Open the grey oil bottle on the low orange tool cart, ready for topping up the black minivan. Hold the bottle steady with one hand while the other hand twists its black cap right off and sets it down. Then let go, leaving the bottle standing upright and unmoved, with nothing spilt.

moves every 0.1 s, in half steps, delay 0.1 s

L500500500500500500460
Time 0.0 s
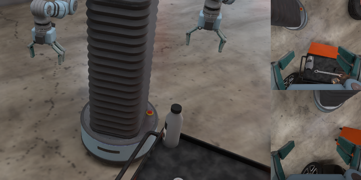C538 R421690538500600500597500477120e434651593 L582663536500600500597500477120e609624586

R509504495497492497500 L499504485496496501460
R521510489492482490500 L501510460489488506460
R536518481489470485500 L501518428482480508464
R549524475482458479500 L502526400478474510500
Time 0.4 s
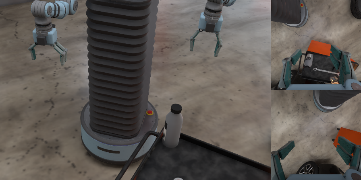C538 R424691536504600497599495485120e434652593 L582665530497600496598502482077e608626585

R558526472477452476500 L498536387476470510500
R562522472473454475500 L491542387477470508500
R565516474470456474500 L482546392480472503500
R565512474466458474500 L468550399485476499500
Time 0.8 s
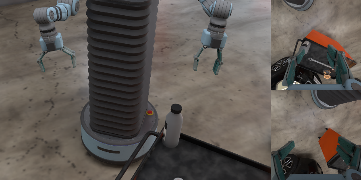C538 R436696530523596486596480521120e436653595 L581673507491598482600509502070e595636576

R565508474464460474500 L450552409490484497500
R568502475462462475500 L433550419494490494500
R568498475457464474500 L418542433496498489500
R565492474455468473500 L411534448499506485500
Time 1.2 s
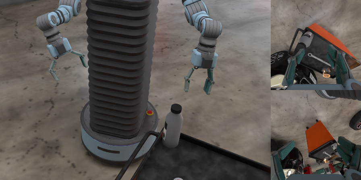C538 R450698525545585473581474552120e437655598 L570684490494597478599509511070e575640563

R561486475451472474500 L419522462500508487500
R557480476449478475500 L439510476499508490500
R551476476448484477500 L464504487497506492500
R543476477449490479500 L484500495
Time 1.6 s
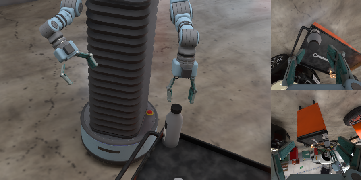C538 R463695519564564458565484574120e438658601 L555688483500598480600501506070e557637554

R531478479456496483500
R520482485466500488500
R509488490480502492500
L500500500
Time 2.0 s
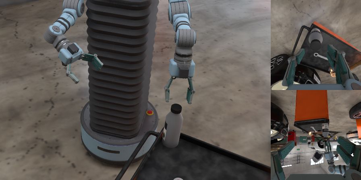C538 R468691515571544445562499579120e440660605 L554688482501598479600500505070e555637554

R498500501497500499500
R498500501
L500500500500500500492
L500508500
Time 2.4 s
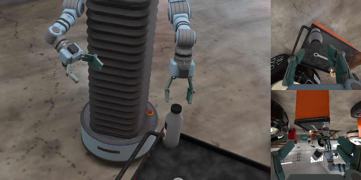C538 R468691515571542444562500579120e440660605 L554688482501598479600500505070e555637554

L500522500
L500534500
L500538500
L497534499500500500500
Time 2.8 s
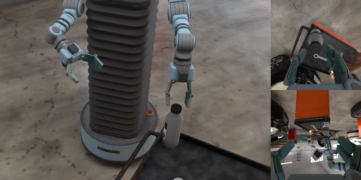C538 R468691515571542444562500579120e440660605 L555695482501598479600500505062e555637554

L498530501
L498520501
hold
hold
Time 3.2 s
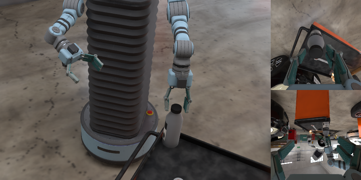C538 R468691515571542444562500579120e440660605 L554699482501598479600500505062e554636554

L500498500500500500460
L500500500500500500460
L500500500500500500460
L500500500500500500460
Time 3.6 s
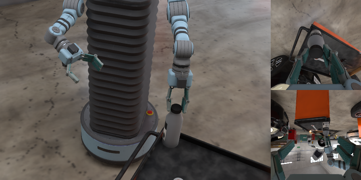C538 R468691515571542444562500579120e440660605 L554699482501598479600500505040e554636554

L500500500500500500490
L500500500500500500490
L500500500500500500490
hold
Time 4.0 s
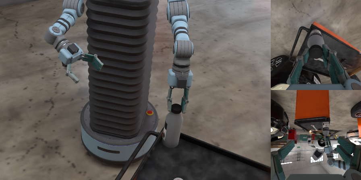C538 R468691515571542444562500579120e440660605 L554699482501598479600500505040e554636554

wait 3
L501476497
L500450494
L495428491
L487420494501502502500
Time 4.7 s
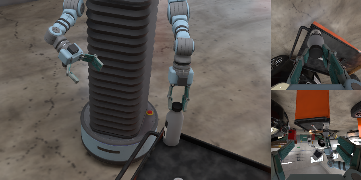C538 R468691514571542444562500579120e440660605 L554695481501598479600500505041e554636554

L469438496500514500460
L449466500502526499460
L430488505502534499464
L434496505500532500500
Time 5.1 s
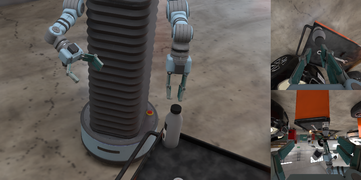C538 R468691515571542444562500579120e440660605 L548683481499598479600500496021e552634552

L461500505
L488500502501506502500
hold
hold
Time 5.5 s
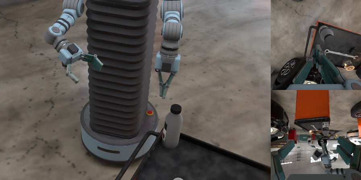C538 R468691515571542444562500579120e440660605 L539682481496598479598500481000e548635552

L517510501500492500540
L535520499500482500540
L552530499500476500540
L561532498500472500540
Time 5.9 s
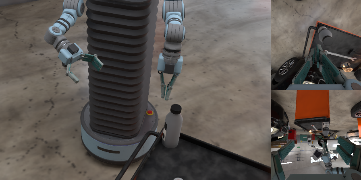C538 R468691515571542444562500579120e440660605 L543684481497598480599500487010e550635553

L553528501499476498540
L536518500497484499521
L519508500497492499500
L504502501500496500500
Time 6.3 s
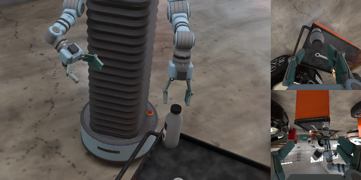C538 R468691515571542444562500579120e440660605 L554690481500598479600500504070e555635553

hold
hold
L500514500500500500493
L500528500
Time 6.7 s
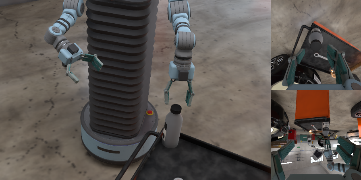C538 R468691515571542444562500579120e440660605 L554690481501598479600500505070e555635553

L498534501
L498534501497502499500
L498532501
L500526500
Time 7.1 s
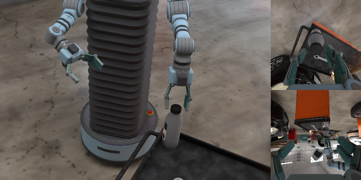C538 R468691515571542444562500579120e440660605 L554697481501598479600500505063e554635553

L500512500
hold
hold
L501500502500500500460
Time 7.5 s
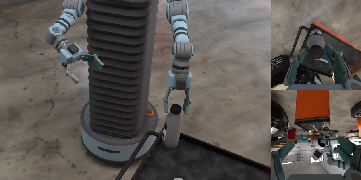C538 R468691515571542444562500579120e440660605 L554700481501598479600500504063e553635553

L500500500500500500460
L500500500500500500460
L500500500500500500460
L500500500500500500490
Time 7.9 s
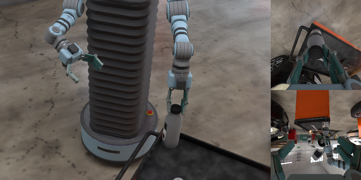C538 R468691515571542444562500579120e440660605 L554700481501598479600500504040e553635553

L500500500500500500490
L500500500500500500490
hold
hold
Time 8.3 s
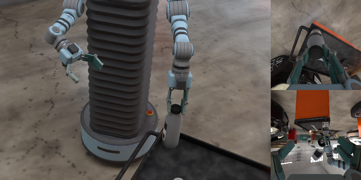C538 R468691515571542444562500579120e440660605 L554700481501598479600500504040e553635553

hold
hold
R500500500500500500460 L499476498
R500500500500500500460 L501450496
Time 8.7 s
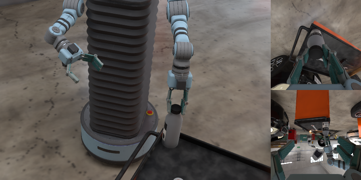C538 R468691515571542444562500579120e440660605 L554700481501598479600500504040e553635553

R500498500500500500460 L498428494
R499498503500500500460 L490422497500502500500
R499498503500500500460 L470436500500512500500
R499500503500500500460 L448462503502526499500
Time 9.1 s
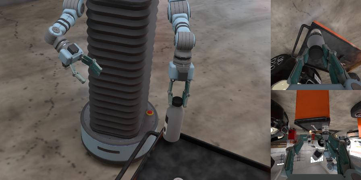C538 R468691514571542444562500579067e440660605 L553688480501598478600500504040e554635553

R500500500500500500460 L430480505502534499500
R500500500500500500464 L420490506501536502500
L415494512501538502500
L417494516501540502500
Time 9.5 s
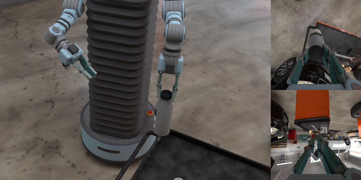C538 R468691514571543444562500579000e440660605 L540683481497598480598499482040e548635552

L420494519500538500500
L420492519500538500500
L423490522501538502500
L424488524501538502500
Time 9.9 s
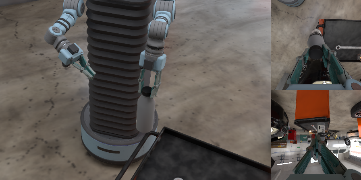C538 R469691514571543444562500579000e440660605 L523683484492598481590499455040e539636554

L423488528501540502500
L424486530501538502500
L420484538501538502500
R502500499 L417480541500538500500
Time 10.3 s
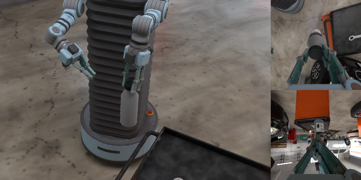C538 R468691514571543444562500579000e440660605 L507681490486598485574500433040e530636556

R516508490 L425482540500538500500
R531516479 L440484535503538501500
R542524469 L450486532503536501500
R545524466500502500540 L453486529501534502500
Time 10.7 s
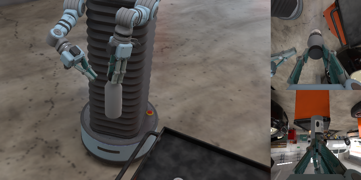C538 R472693512572542444562500579000e442659602 L492677498483598489552499415040e521636559

R542522469498502501540 L462488524501526502500
R537520473499500503540 L465488522503520503500
R539518472501500502540 L474492524508510506490
R533514474501502502475 L486494515509504508490
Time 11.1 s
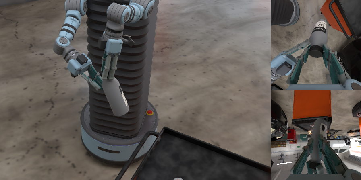C538 R479698506572541444561500579025e444654595 L485676502484598489535495406043e516635562

R525508481 L489498512510500509490
L491500511511498507490
L494504513511498507500
L494504515
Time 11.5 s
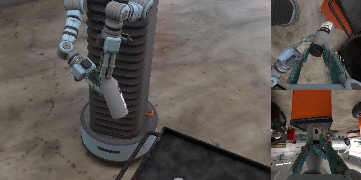C538 R483701504572542444561500579017e445650590 L484674502483598488533494406043e515635562

hold
hold
hold
hold
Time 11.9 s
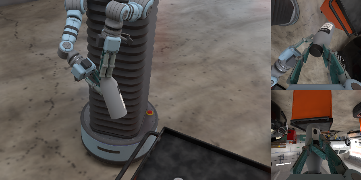C538 R483700504571542444561500579017e445650590 L484674502483598488533494406043e515635562

hold
hold
hold
hold
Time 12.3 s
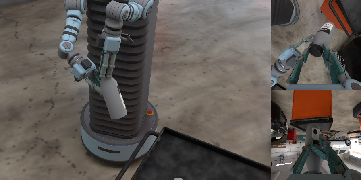C538 R483700503571542444561500579017e445650590 L484674502483598488533495406043e515635562

hold
hold
hold
hold
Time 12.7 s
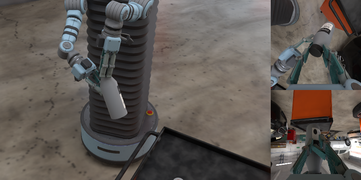C538 R483700503571542444561500579017e445650590 L484674502483598488533495406043e515635562

hold
hold
hold
hold
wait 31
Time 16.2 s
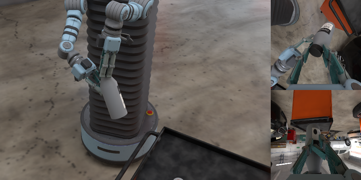C538 R483700503571542444562500579017e445650590 L484674502483598488533495406043e515635562

hold
hold
hold
hold
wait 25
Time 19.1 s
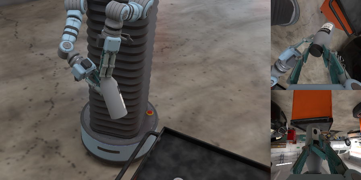C538 R483700503571542444562500579017e445650590 L484674502483598488533495406043e515635562

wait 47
R505492496500502500510
R502492499500502500506
R501492502499500498500
R499492504
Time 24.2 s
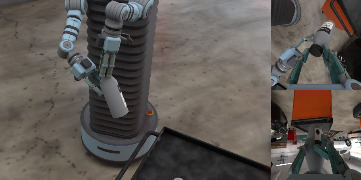C538 R482700504571543444562500579027e446650591 L483674502482598491533497406043e515635562

R495492504
R496492506
R494492508
R494494508499500498540
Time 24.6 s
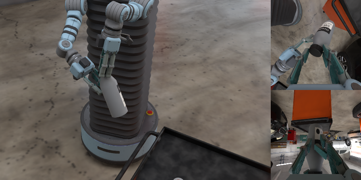C538 R480700506571543444562500578026e445653594 L483675503481598493533499406043e516634561

R494496508500500500540
R495496510500500500540
R492498509500500500540
R492500509499500498540
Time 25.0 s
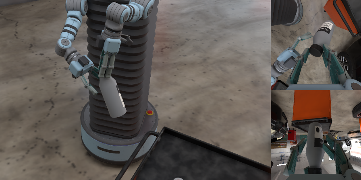C538 R479700507571543444562500578073e445654595 L483675503480598493533501406043e516635561

R496500506499500498535
hold
hold
L500496500499500498500
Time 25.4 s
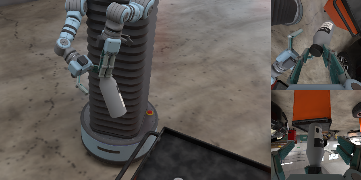C538 R478700508571542444562499578120e445655596 L483675503480598493533500406043e516635561

hold
R501498502
L501498502
hold
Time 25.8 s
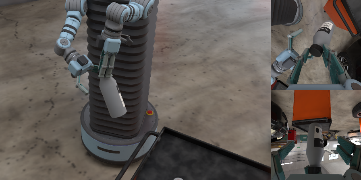C538 R478700508571542444562499578120e445655597 L483675503480598493533500406043e516635561

hold
hold
L502496499500500500500
L502496499501498504500
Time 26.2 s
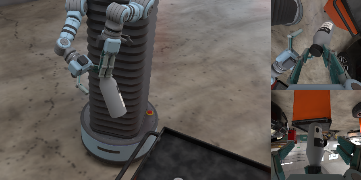C538 R478700508571542444562499578120e445655597 L483675503480598494533501406043e516635561

L503496501505498509500
R502500499 L501496502508498512500
R506498494 L502494499510496516500
R513498487499498503500 L504492499510494518500
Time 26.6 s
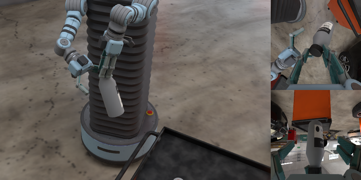C538 R479700508571542444562499578120e445655596 L483675503473596499534508407043e519634559

R518500483 L506494498513494519500
R518500483 L504494499515494518500
R516498484 L504494499513496519500
R514498485 L504494499510496518500
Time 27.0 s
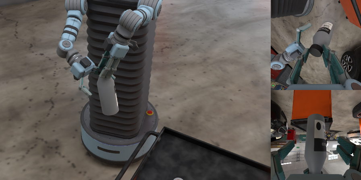C538 R483700504571542444561501579120e446651591 L484674503458590508536525410043e526633555

L504494499510496516500
R502500499 L503496501509496514500
L503496501508496512500
L501494502506496511500
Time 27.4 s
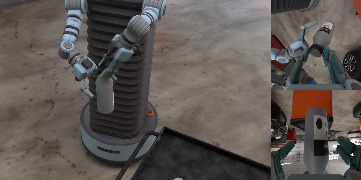C538 R484700503571542444561500579120e446649589 L484674503449585512535534413043e529632554

L502494499504498507500
hold
L500498500501500502500
L501498502501500502500
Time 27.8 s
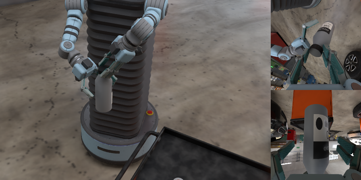C538 R484700503571543444561500579120e446649589 L484674502445582514535538414043e531631553

hold
hold
hold
hold
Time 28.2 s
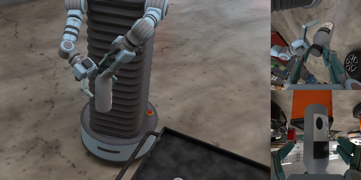C538 R484700503571543444561500579120e446649589 L485674503444582514535538414043e531631553

hold
L499496503
hold
hold
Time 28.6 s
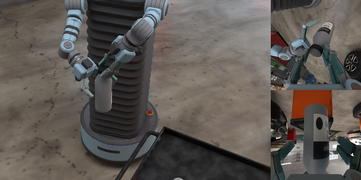C538 R484700503571543444561500579120e446649589 L484673503445582514535538414043e531632553

L501498502501500502500
hold
R500498500500500500460
R500498500500500500460
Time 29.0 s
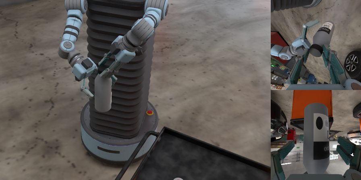C538 R484700503571543444561500579120e446649589 L484674503444581515534539414043e531632553

R501498502500500500460
R501500502500500500460
R501500502500500500460
R500498500500500500460
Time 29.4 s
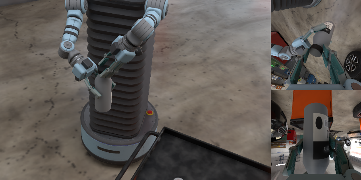C538 R484700503571543444561500579067e446649589 L484674503444582514534539414043e531632553

R500498500500500500490
R500498500500500500490
R500500500500500500490
hold
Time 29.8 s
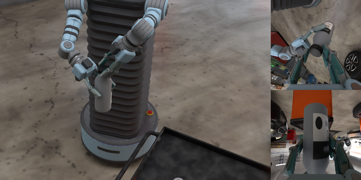C538 R484700502571542444561500579067e446649589 L484674503444582514534539414043e531632553

hold
L501496502
hold
hold
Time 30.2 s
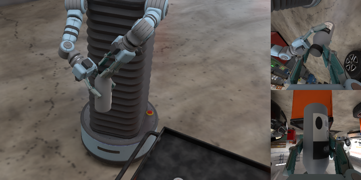C538 R484700502571542444561501579067e446649589 L484674503444582514534539414043e531632553

L501498502502500499525
hold
L501498502500500500500
hold
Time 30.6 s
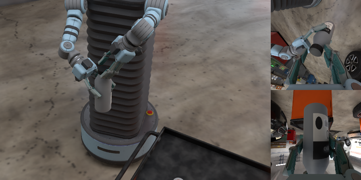C538 R484700502571543444561500579067e446649589 L484673503444582515534539415060e531631552

hold
hold
L500498500497506499500
L500498500490514495500
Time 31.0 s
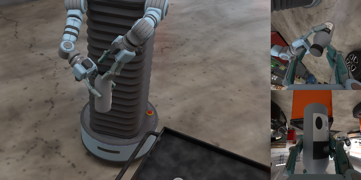C538 R484700502571543444561500579067e446649588 L484674503444582515534539414068e531632553

L499498503480526492500
L497498503471540489500
L497496503466552486500
L497496503463562483500
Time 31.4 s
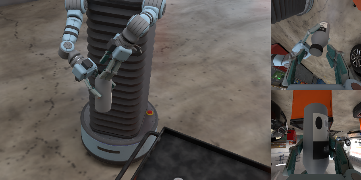C538 R484700502571543444561500579067e446649588 L484673503452587513515522404068e529631553

L499496503461570479500
L496496501463574479500
L497498503469574477500
L497500503473576475500
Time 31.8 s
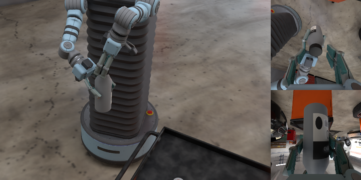C538 R484700502571543444561500579067e446649588 L484673503470595508466497406068e522629554

L496498501476576474500
L496498501478580474500
L497500503483578476500
L497502503489578479500
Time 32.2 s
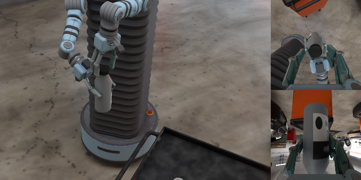C538 R484700502571543444561500579067e446649588 L483673503491600503420494440068e515624555

L499502503493576485500
L500502500496568493500
L500502500497560499500
L499502503500550500500
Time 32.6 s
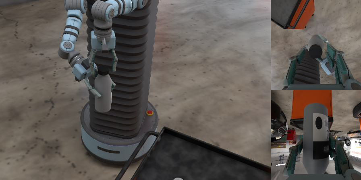C538 R484700502571543444561500579067e446649588 L483674503500600500401500489068e511621556

L501500502500538500500
L501500502500528500500
L501500502500516500500
hold
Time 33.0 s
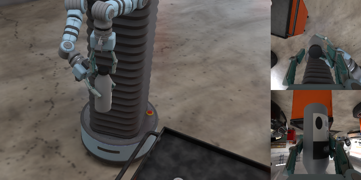C538 R484700502571543444561500579067e446649588 L483674503500600500401500515068e511622556

hold
L500498500500500500460
L500498500500500500460
L501500502500500500460
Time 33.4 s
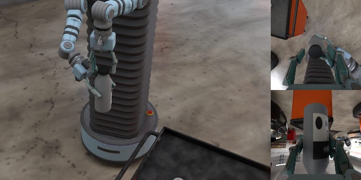C538 R484700502571543444561500579067e446649588 L483674503500600500401500517065e511622556

L501500502500500500460
L499500503501500502460
R501496502 L499500503501500502490
L499500503500496500490
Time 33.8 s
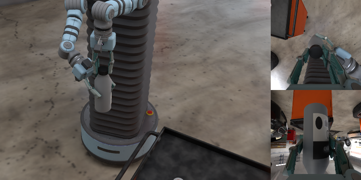C538 R483700502571543444561500579067e446649588 L483674503500600500401500516040e511622556

L498500501498482501490
L500500500499466503500
L500500500499442503500
L500500500498420501500
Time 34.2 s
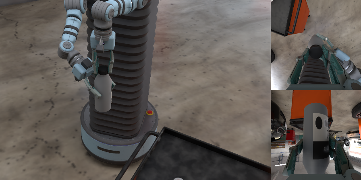C538 R484700503572543446560500580067e445648588 L483674504500600500400500501040e511622556

L498500501498404501500
L500500500498396501500
L500500500500394500500
L499500498500394500500
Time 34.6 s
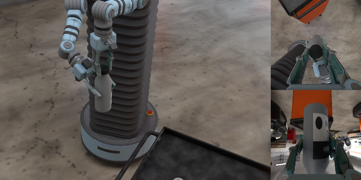C538 R484700503572542444561500579067e446649589 L483674504500600500422500437040e511622556

L498500501497394499500
L500500500497396499500
L501502502500394500500
L500500500500394500500
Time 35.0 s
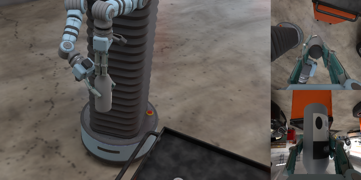C538 R484700503572542445561499579067e446649589 L483673503500600500488500401040e511622556

L500500500499392498500
L500500500499394498500
L501502502499394498500
L501502502499394498500
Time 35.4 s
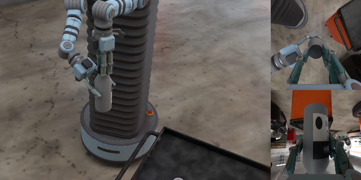C538 R484700503572542445561499579067e446648588 L483673503499600500562501421040e511621556

L501500502499396498500
L501500502500392500500
L501500502502392499500
L501502502502394499500
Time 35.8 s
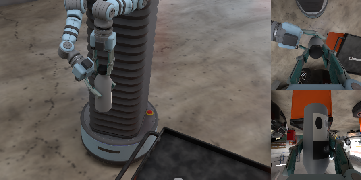C538 R484700503572542445561499579067e446649588 L483673503499600500599501487040e511622556

L501500502502394499500
L501500502502394499500
L501498502502394499500
L501498502502394499500
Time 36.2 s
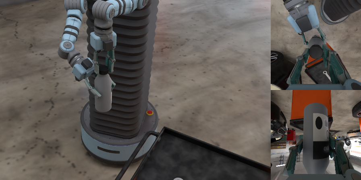C538 R484700503572543445561498579067e446648588 L483673503499600500580501560040e511622556

L499498503502394499500
L499498503502396499500
L501496504500392500500
L501496504501396502500
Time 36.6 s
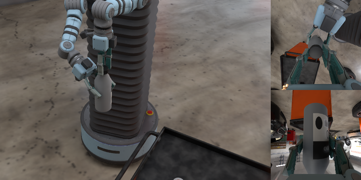C538 R484699503572543445561499579067e446648588 L482673503500600499516501599040e511622556

L501496502503414501500
L500496500500438500500
L500498500500464500500
hold
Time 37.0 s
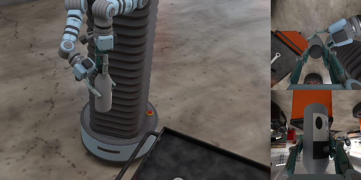C538 R484700503571543444561500579067e446649589 L483672503500600500459500591040e511622556

hold
hold
L501498502500500500520
hold
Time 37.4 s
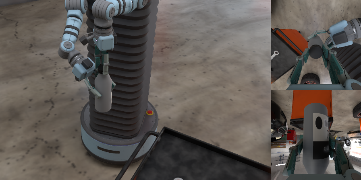C538 R484700503571543444561500579067e446649589 L483672503500600500459500591042e511621556

hold
hold
hold
hold
L500500500497500503500
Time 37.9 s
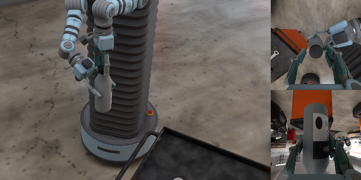C538 R484700503571543444561500579067e446649589 L483672503500600500458500591060e511621556

L501498502494500508500
L501498504491500518500
L503498503486500528500
L505498503482500536500
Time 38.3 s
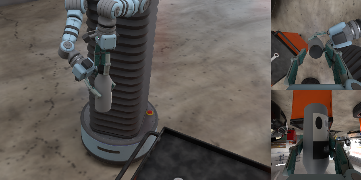C538 R484700503571543444561500579067e446649589 L483672504490599495458500591060e512628559

L507498502480500541500
L506498504483500542500
L506498504484502539500
L505500503486502532500
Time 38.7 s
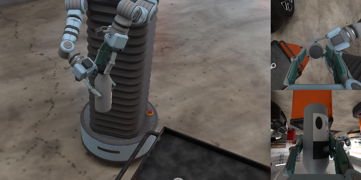C538 R484700503571543444561500579067e446649589 L484671504463591482458501591060e520643566

L503500501488500527500
L501500502491500522500
L501498502493500517500
L503500501495500510460
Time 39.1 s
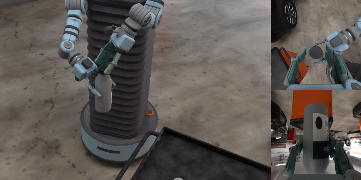C538 R484700503571543444561500579067e446649589 L484671504447581475458501591060e527650571

L501500502497500505460
L501500502501502502460
L500498500500500500460
L500498500500500500490
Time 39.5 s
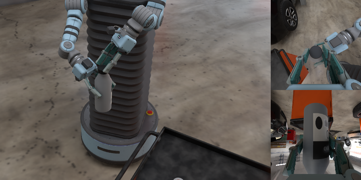C538 R484700503571543444561500579067e446649589 L484671504444579474459500591040e530652572

L501500502500500500490
L501500502500500500490
hold
hold
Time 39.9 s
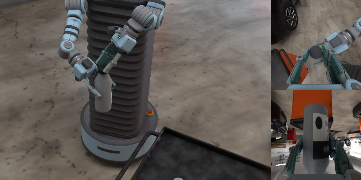C538 R484700503571543444561500579067e446649589 L484671504444579474458500591040e530652572

hold
hold
L500476500
L508458497
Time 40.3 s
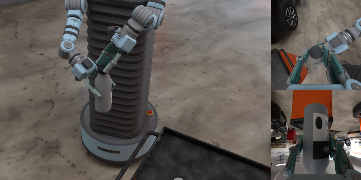C538 R484700503571543444561500579067e446649589 L484671504444579474458500591040e530652572

L536462481
L567480462500500500500
L583500446500492500500
L588516434500484500500
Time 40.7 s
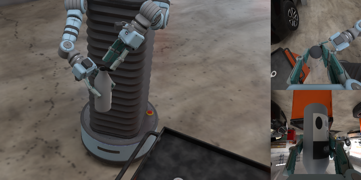C538 R484700503571543444561500579067e446649589 L496665497445579473457500590040e539648564

L586528431500478500500
L584534431497474499500
L584536438496472499500
L592534441497472499500
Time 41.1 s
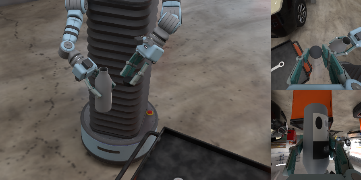C538 R484700503571543444561500579067e446649589 L513672483449579466443499582040e551644560

L597528450497472497500
L603526455497472497500
L607524462497474499500
L609518467497476499500
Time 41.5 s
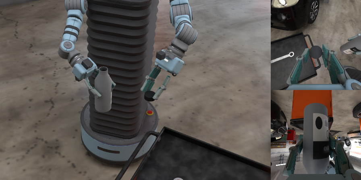C538 R484700503571543444561500579067e446649589 L531677474455579458430499572040e558641558

L608518476499476496500
L608522482499476496500
L603524486499476498500
L598524490499476498500
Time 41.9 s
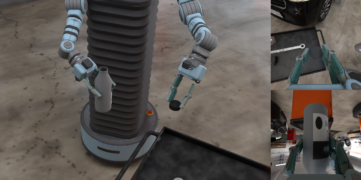C538 R484700503571543444561500579067e446649589 L554681468463579451420499559040e567636557

L574520494499480496500
L550514498499488496500
L525508500499494498500
L506502500
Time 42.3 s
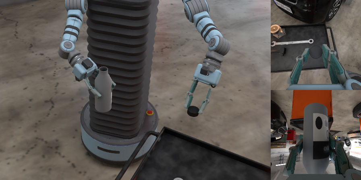C538 R484700503571543444561500579067e446649589 L568685467469579446413500550040e573633556

L500500500
hold
hold
R500504500e500506500 L499504503
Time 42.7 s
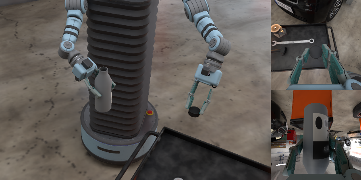C538 R484700503571543444561500579067e446649589 L568685467470579446413500549040e573632556

R500514500e500516500 L499514503e500516500
R498526501e501528502 L500526500e500526500
R498534501e501540502 L499534498e499536498
R500544500e500544500 L500544500e500544500
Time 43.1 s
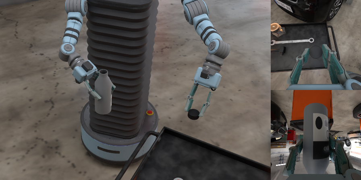C538 R484704503571543444561500579067e446652589 L568689467469579446413500549040e573635556

R500552500e498540494 L501552502e497546499
R500552500e497536491 L501554502e497544499
R498550501e497538492 L500550500e497542499
R498544501e499542498 L500544500e497544499
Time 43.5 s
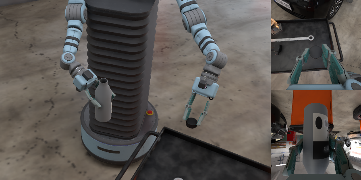C538 R484715503571542444561500579067e445660588 L568701467469579446413500550040e572645556

R500542500e500544500 L501542502e500546500
R500538500e501546504 L501538502e501544502
R500538500e501546504 L501540502e500544500
R500542500e501546502 L500544500e500544500
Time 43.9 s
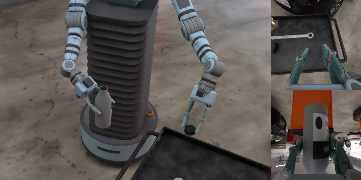C538 R484724503571543444561500579067e445669587 L568710467469579446413500549040e572654556

R500542500e500544500 L500542500e500544500
R498544501e500544500 L498544501e500546500
R498542501e501546502 L501542502e501546502
R500540500e501546502 L501542502e501546502
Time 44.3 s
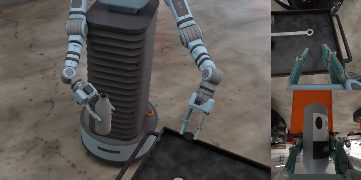C538 R484734503571543444561500579067e445678587 L568719467469579446413500549040e572663556

R500542500e500544500 L501542502e500544500
R500544500e500544500 L498544501e498544501
R498546501e500546500 L498546501e498546501
R498542501e501548502 L500542500e500546500
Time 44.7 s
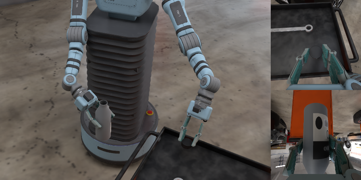C538 R484743503571543444561500579067e445688587 L568729467469579446413500549040e572673556

R500540500e501546504 L501542502e500544500
R501538502e502548506 L501540502e501546502
R501530502e504554511 L501532502e503546503
R500520500e503540509 L500520500e503534501
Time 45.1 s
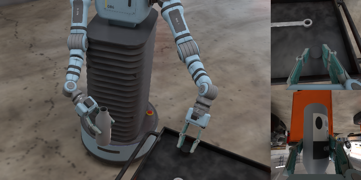C538 R484752503571543444561500579067e445698588 L568737467470579446413500549040e572682556

hold
hold
R499498503
hold
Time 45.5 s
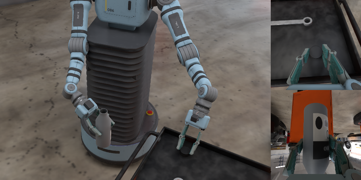C538 R484753502571543444561500579067e446703589 L568739467469579446413500549040e573686556

hold
L501508502
L499514503
L499510503
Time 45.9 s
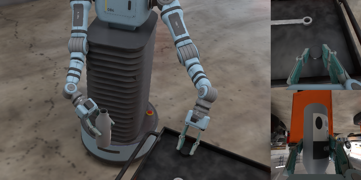C538 R484753503571543444561500579067e446703589 L568740467469579446413500549040e572686556

L501504502500500500518
hold
hold
hold
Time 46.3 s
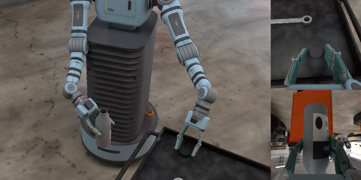C538 R484753503571543444561500579067e446703589 L568741467469579446413500550058e572686556

hold
hold
R500496500 L498498501
R500490500e501492502 L498492501e498492501
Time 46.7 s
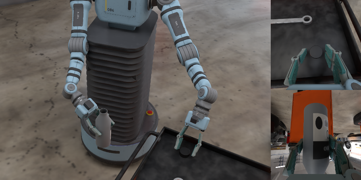C538 R484753503571543444561500579067e446703589 L568741467469579446413500550058e572686556

R500478500e500480500 L500480500e498480501
R499466503e500466500 L500466500e500466500
R499458503e501460502 L501456502e501460502
R499450503e502462506 L501450502e501460504
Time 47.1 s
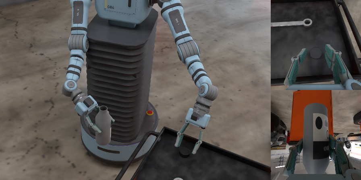C538 R484748502571543444561500579067e446699589 L568736467469579446413500550058e572682556

R501448502e503464508 L501450502e501462504
R501450502e502464506 L501452502e501460502
R501454502e501462504 L500456500e500460500
R500458500e500460500 L498460501e498460501
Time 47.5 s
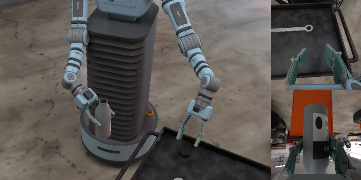C538 R484738503571543444561500579067e446691590 L568726467469579446413500549058e573674556

R500462500e499458498 L498462501e498462501
R500458500e500460500 L500460500e500460500
R499458503e501462502 L500458500e500460500
R499462503e501462502 L501460502e500462500
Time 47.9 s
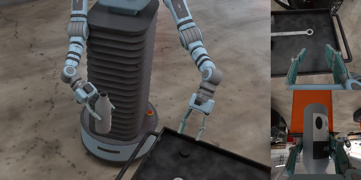C538 R484730502571543444561500579067e446683590 L568717467469579446413500550058e573666556

R499460503e500460500 L501462502e499462503
R500456500e500458500 L501458502e498460501
R500458500e500458500 L499460503e498460501
R500458500e500460500 L498458501e498460501
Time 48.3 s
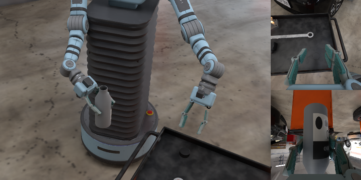C538 R484720502571543444561500579067e446673590 L568708467469579446413500550058e573655556

R499460503e500460500 L498460501e498460501
R499460503e500460500 L501460502e498460501
R500456500e501458502 L501456502e500458500
R500458500e500458500 L501460502e498458501
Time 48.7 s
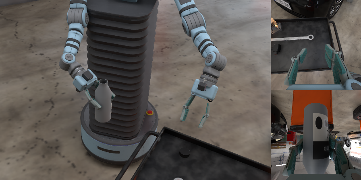C538 R484712502571543444561500579067e446664590 L568699467469579446413500550058e573647556

R501460502e500458500 L500462500e497460499
R499458503e501460502 L500458500e498458501
R499456503e501458502 L498456501e500458500
R498462501e499454496 L499464503e498458501
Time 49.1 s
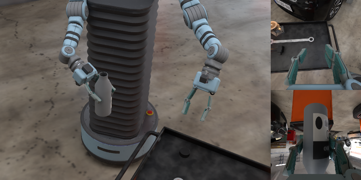C538 R484705503571543444561500579067e446658590 L568692467469579446413500550058e573640556

R500472500e497450491 L501474502e495458497
R501484502e498470494 L501486502e497474499
hold
hold
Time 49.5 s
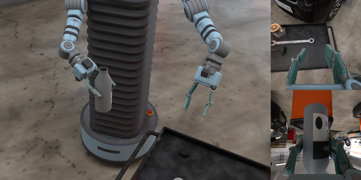C538 R484700503571543444561500579067e446649589 L568688467469579446413500550058e572632556

hold
hold
hold
L477494506503506497500
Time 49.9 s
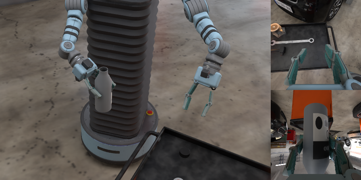C538 R484700503571543444561500579067e446649589 L568688467469579446413500550058e572633556

L451494510506514494500
R498498501 L424494513510524492500
L410492516512530492500
L405488519512532492500
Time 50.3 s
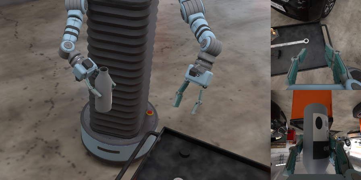C538 R484700503571543444561500579067e446649589 L557687469467582454420501559058e568634555

L402486523512532492500
L401482527511532490500
L403478531511532490500
L404474535509532490500
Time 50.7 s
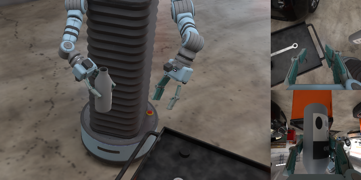C538 R484700503571543444561500579067e446649589 L537684474465588469435501576058e558634552

L412472538511534488500
L417468541510536486500
L421464542508536487500
L427462541508534487500
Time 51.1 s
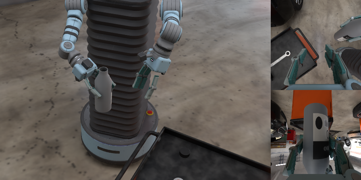C538 R484700503571543444561500579067e446649589 L518677482468593483458502591058e543633551

L433460544508534487500
L437456545508534485500
L441458545506534485500
L438464546506528487500
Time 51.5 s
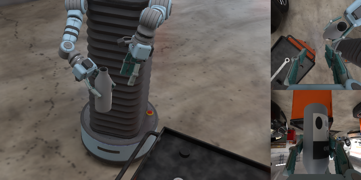C538 R484700503571543444561500579067e446649589 L506670490475597492478502597058e535631551

L431474547506520492500
L422486545
L422498543502504499500
L436500534
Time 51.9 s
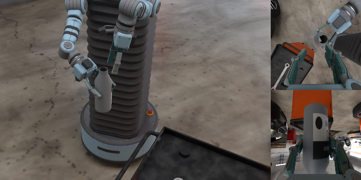C538 R484700503571543444561500579067e446649589 L489666500480598497489501599058e520630556

L458500525
L479500513
hold
hold
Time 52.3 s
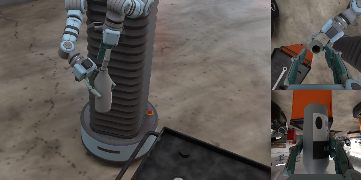C538 R484700503571543444561500579067e446649589 L483666504480598497490501599058e516630558

hold
L501510502500500500494
L499524503
L498532501
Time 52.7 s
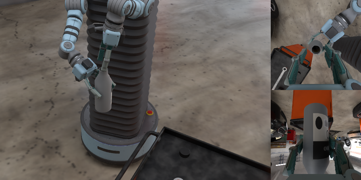C538 R484700503571543444561500579067e446649589 L484668504480598498490500599053e516630558

L498532501
L500528500501500502500
L501522502
L501512502
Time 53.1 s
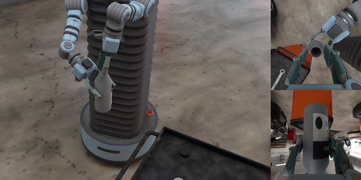C538 R484700503571543444561500579067e446649589 L483674503479598499490499599052e517632559

hold
hold
L501498502500500500460
L501498502500500500460
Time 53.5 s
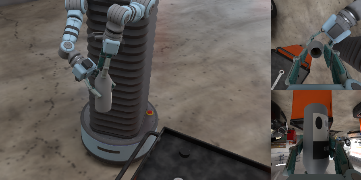C538 R484700503571543444561500579067e446649589 L483675504479598498490499599052e517633559

L500498500500500500460
L500500500500500500460
hold
hold
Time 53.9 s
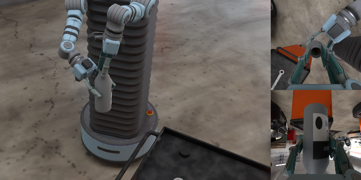C538 R484700503571543445561500579067e446649589 L483675504479598498490499599033e517633559

hold
hold
R500498500498500501540
R500498500498500501540
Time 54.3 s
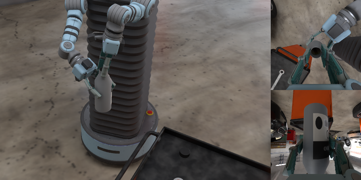C538 R484700503571543445561500579067e446649589 L483675504479598498490499599033e517633559

R499498503500500500540
R499500503500500500528
hold
hold
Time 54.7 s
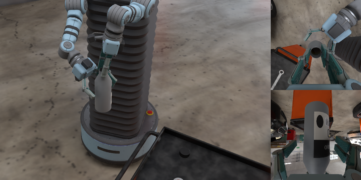C538 R484700503571542444561501579110e446649589 L483676504479598499490499599033e517633559

R490492508500500500510
R474482522
R454472539 L506498498498498501500
R441464550499500498500 L516500492498492501500
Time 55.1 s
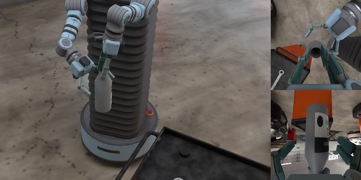C538 R480697505571543444562501579120e446652592 L483676503479598499490499599033e517633559

R443464549 L530506483500482500500
R458472538 L544510474499474498500
R475484521 L552512467499470498500
R492494509 L554512467500468500500
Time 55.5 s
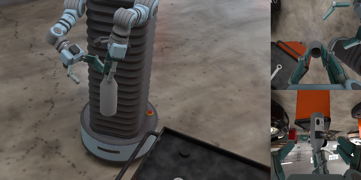C538 R469691514571543444562501578120e441660604 L490678499479598495475500597033e521634558

L561514467500468500500
L570514464497468499500
L578514463499468498500
L581512464499466498500
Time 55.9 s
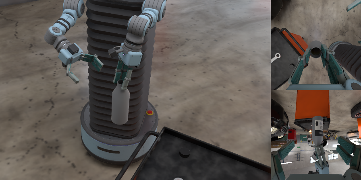C538 R468691514571542444562500579120e440660605 L506682491481598491451499587033e532634554

L582510468499464498500
L583510472499462498500
L585508476499464498500
L583506478499466498500
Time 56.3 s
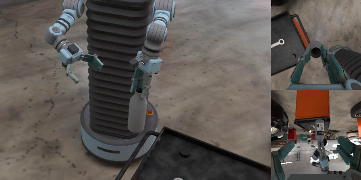C538 R468691514571542444561500579120e440660605 L521685485483598487432498574033e539633552

L583504483499468498500
L582502485499470498500
L576500489499470498500
L573500490499470498500
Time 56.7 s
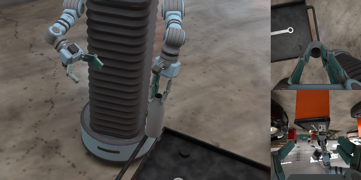C538 R469691514571542444561500579120e440660605 L538686481487598483417499556033e548632551

L565500493499470498500
L559498495499474498500
L547496497499480498500
L533498497499486498500
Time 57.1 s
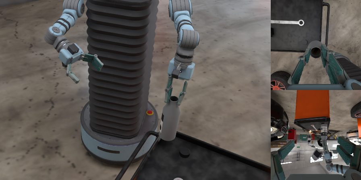C538 R469691514571542444561500579120e440660605 L551687479491598481408499539033e555631550

L521498499499492498500
L508496499500496500500
hold
hold
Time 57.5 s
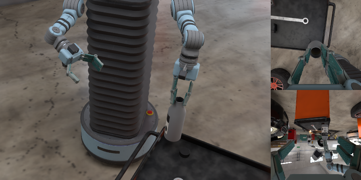C538 R469691514571542444561500579120e440660605 L555687478492598481406499533033e557630550

hold
hold
L501496502
L501494502
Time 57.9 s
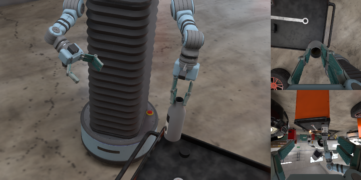C538 R469691514571542444561500579120e440660605 L555687478492598480406499533033e557630550

hold
hold
hold
L499510503
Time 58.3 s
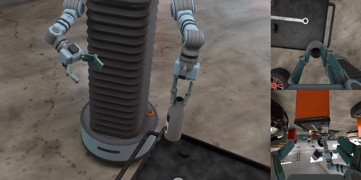C538 R469691514571542444561500579120e440660605 L555687479492598480406499533033e557630550

L499524504
L498532507
L498530507
L499528509
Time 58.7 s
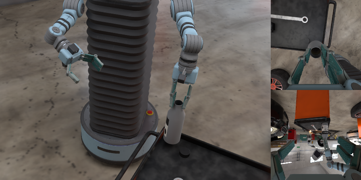C538 R469691514571542444561500579120e440660605 L555692479492598480406499533033e557631551

L499526511
L498520511
L497518510
L497514505
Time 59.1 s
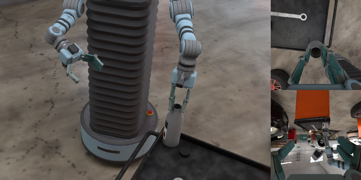C538 R469691514571542444561500579120e440660605 L555699481492598480406499533033e556634552

L501510502
L501504502
L501500502
hold
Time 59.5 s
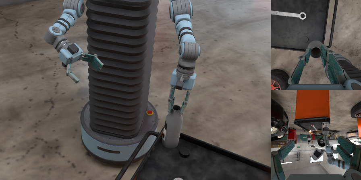C538 R468691515571542444561500579120e440660605 L555700481492598480406499534033e556633552

hold
hold
hold
L503502501
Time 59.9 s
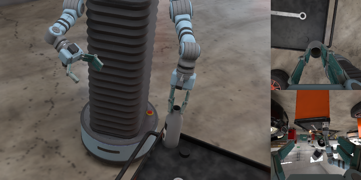C538 R468691515571542444561500579120e440660605 L555700481492598480406499534033e556633552

hold
L500504500
L500504500
hold
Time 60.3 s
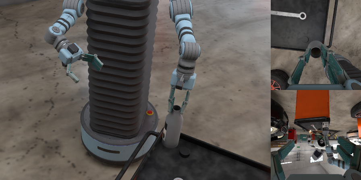C538 R468690515571542444561500579120e440660605 L555700481492598480406499533033e556633552

L503504501500500500532
hold
hold
hold
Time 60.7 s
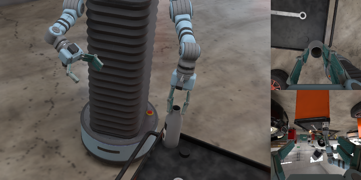C538 R469691514571542444561500579120e440660605 L555701481492598480406499533060e556633552

hold
hold
L498496501500500500525
L500480500
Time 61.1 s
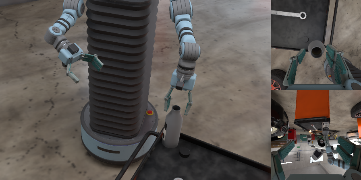C538 R469691515571542444561500579120e440660605 L555700481492598480406499533065e556633552

L500460500
L500436500
L500422500
L500420500
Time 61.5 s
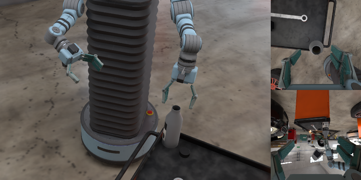C538 R469691515571542444561500579120e440660605 L555688481493598480406500533090e558635553

L500426500502500499500
L500444500
L500462500
L500480500
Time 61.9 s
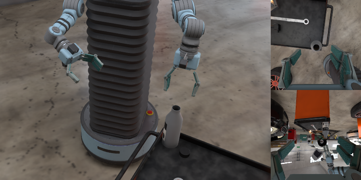C538 R468691515571542444561500579120e440660605 L555677481493598480406500533090e559633552

hold
hold
hold
hold
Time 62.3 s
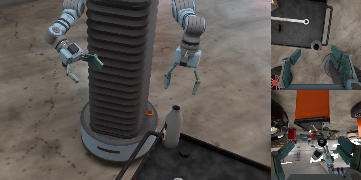C538 R469691515571542444561500579120e440660605 L555676481493598480406500533090e559632552

hold
hold
hold
hold
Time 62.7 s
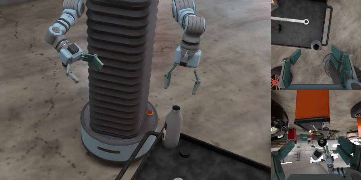C538 R469691515571542444561500579120e440660605 L555676481493598480406500533090e559632551

hold
hold
hold
hold
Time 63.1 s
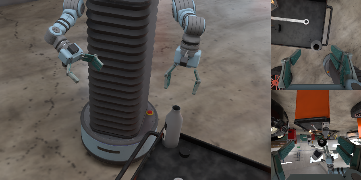C538 R469691515571542444561500579120e440660605 L555676481493598480406500533090e559632551

done
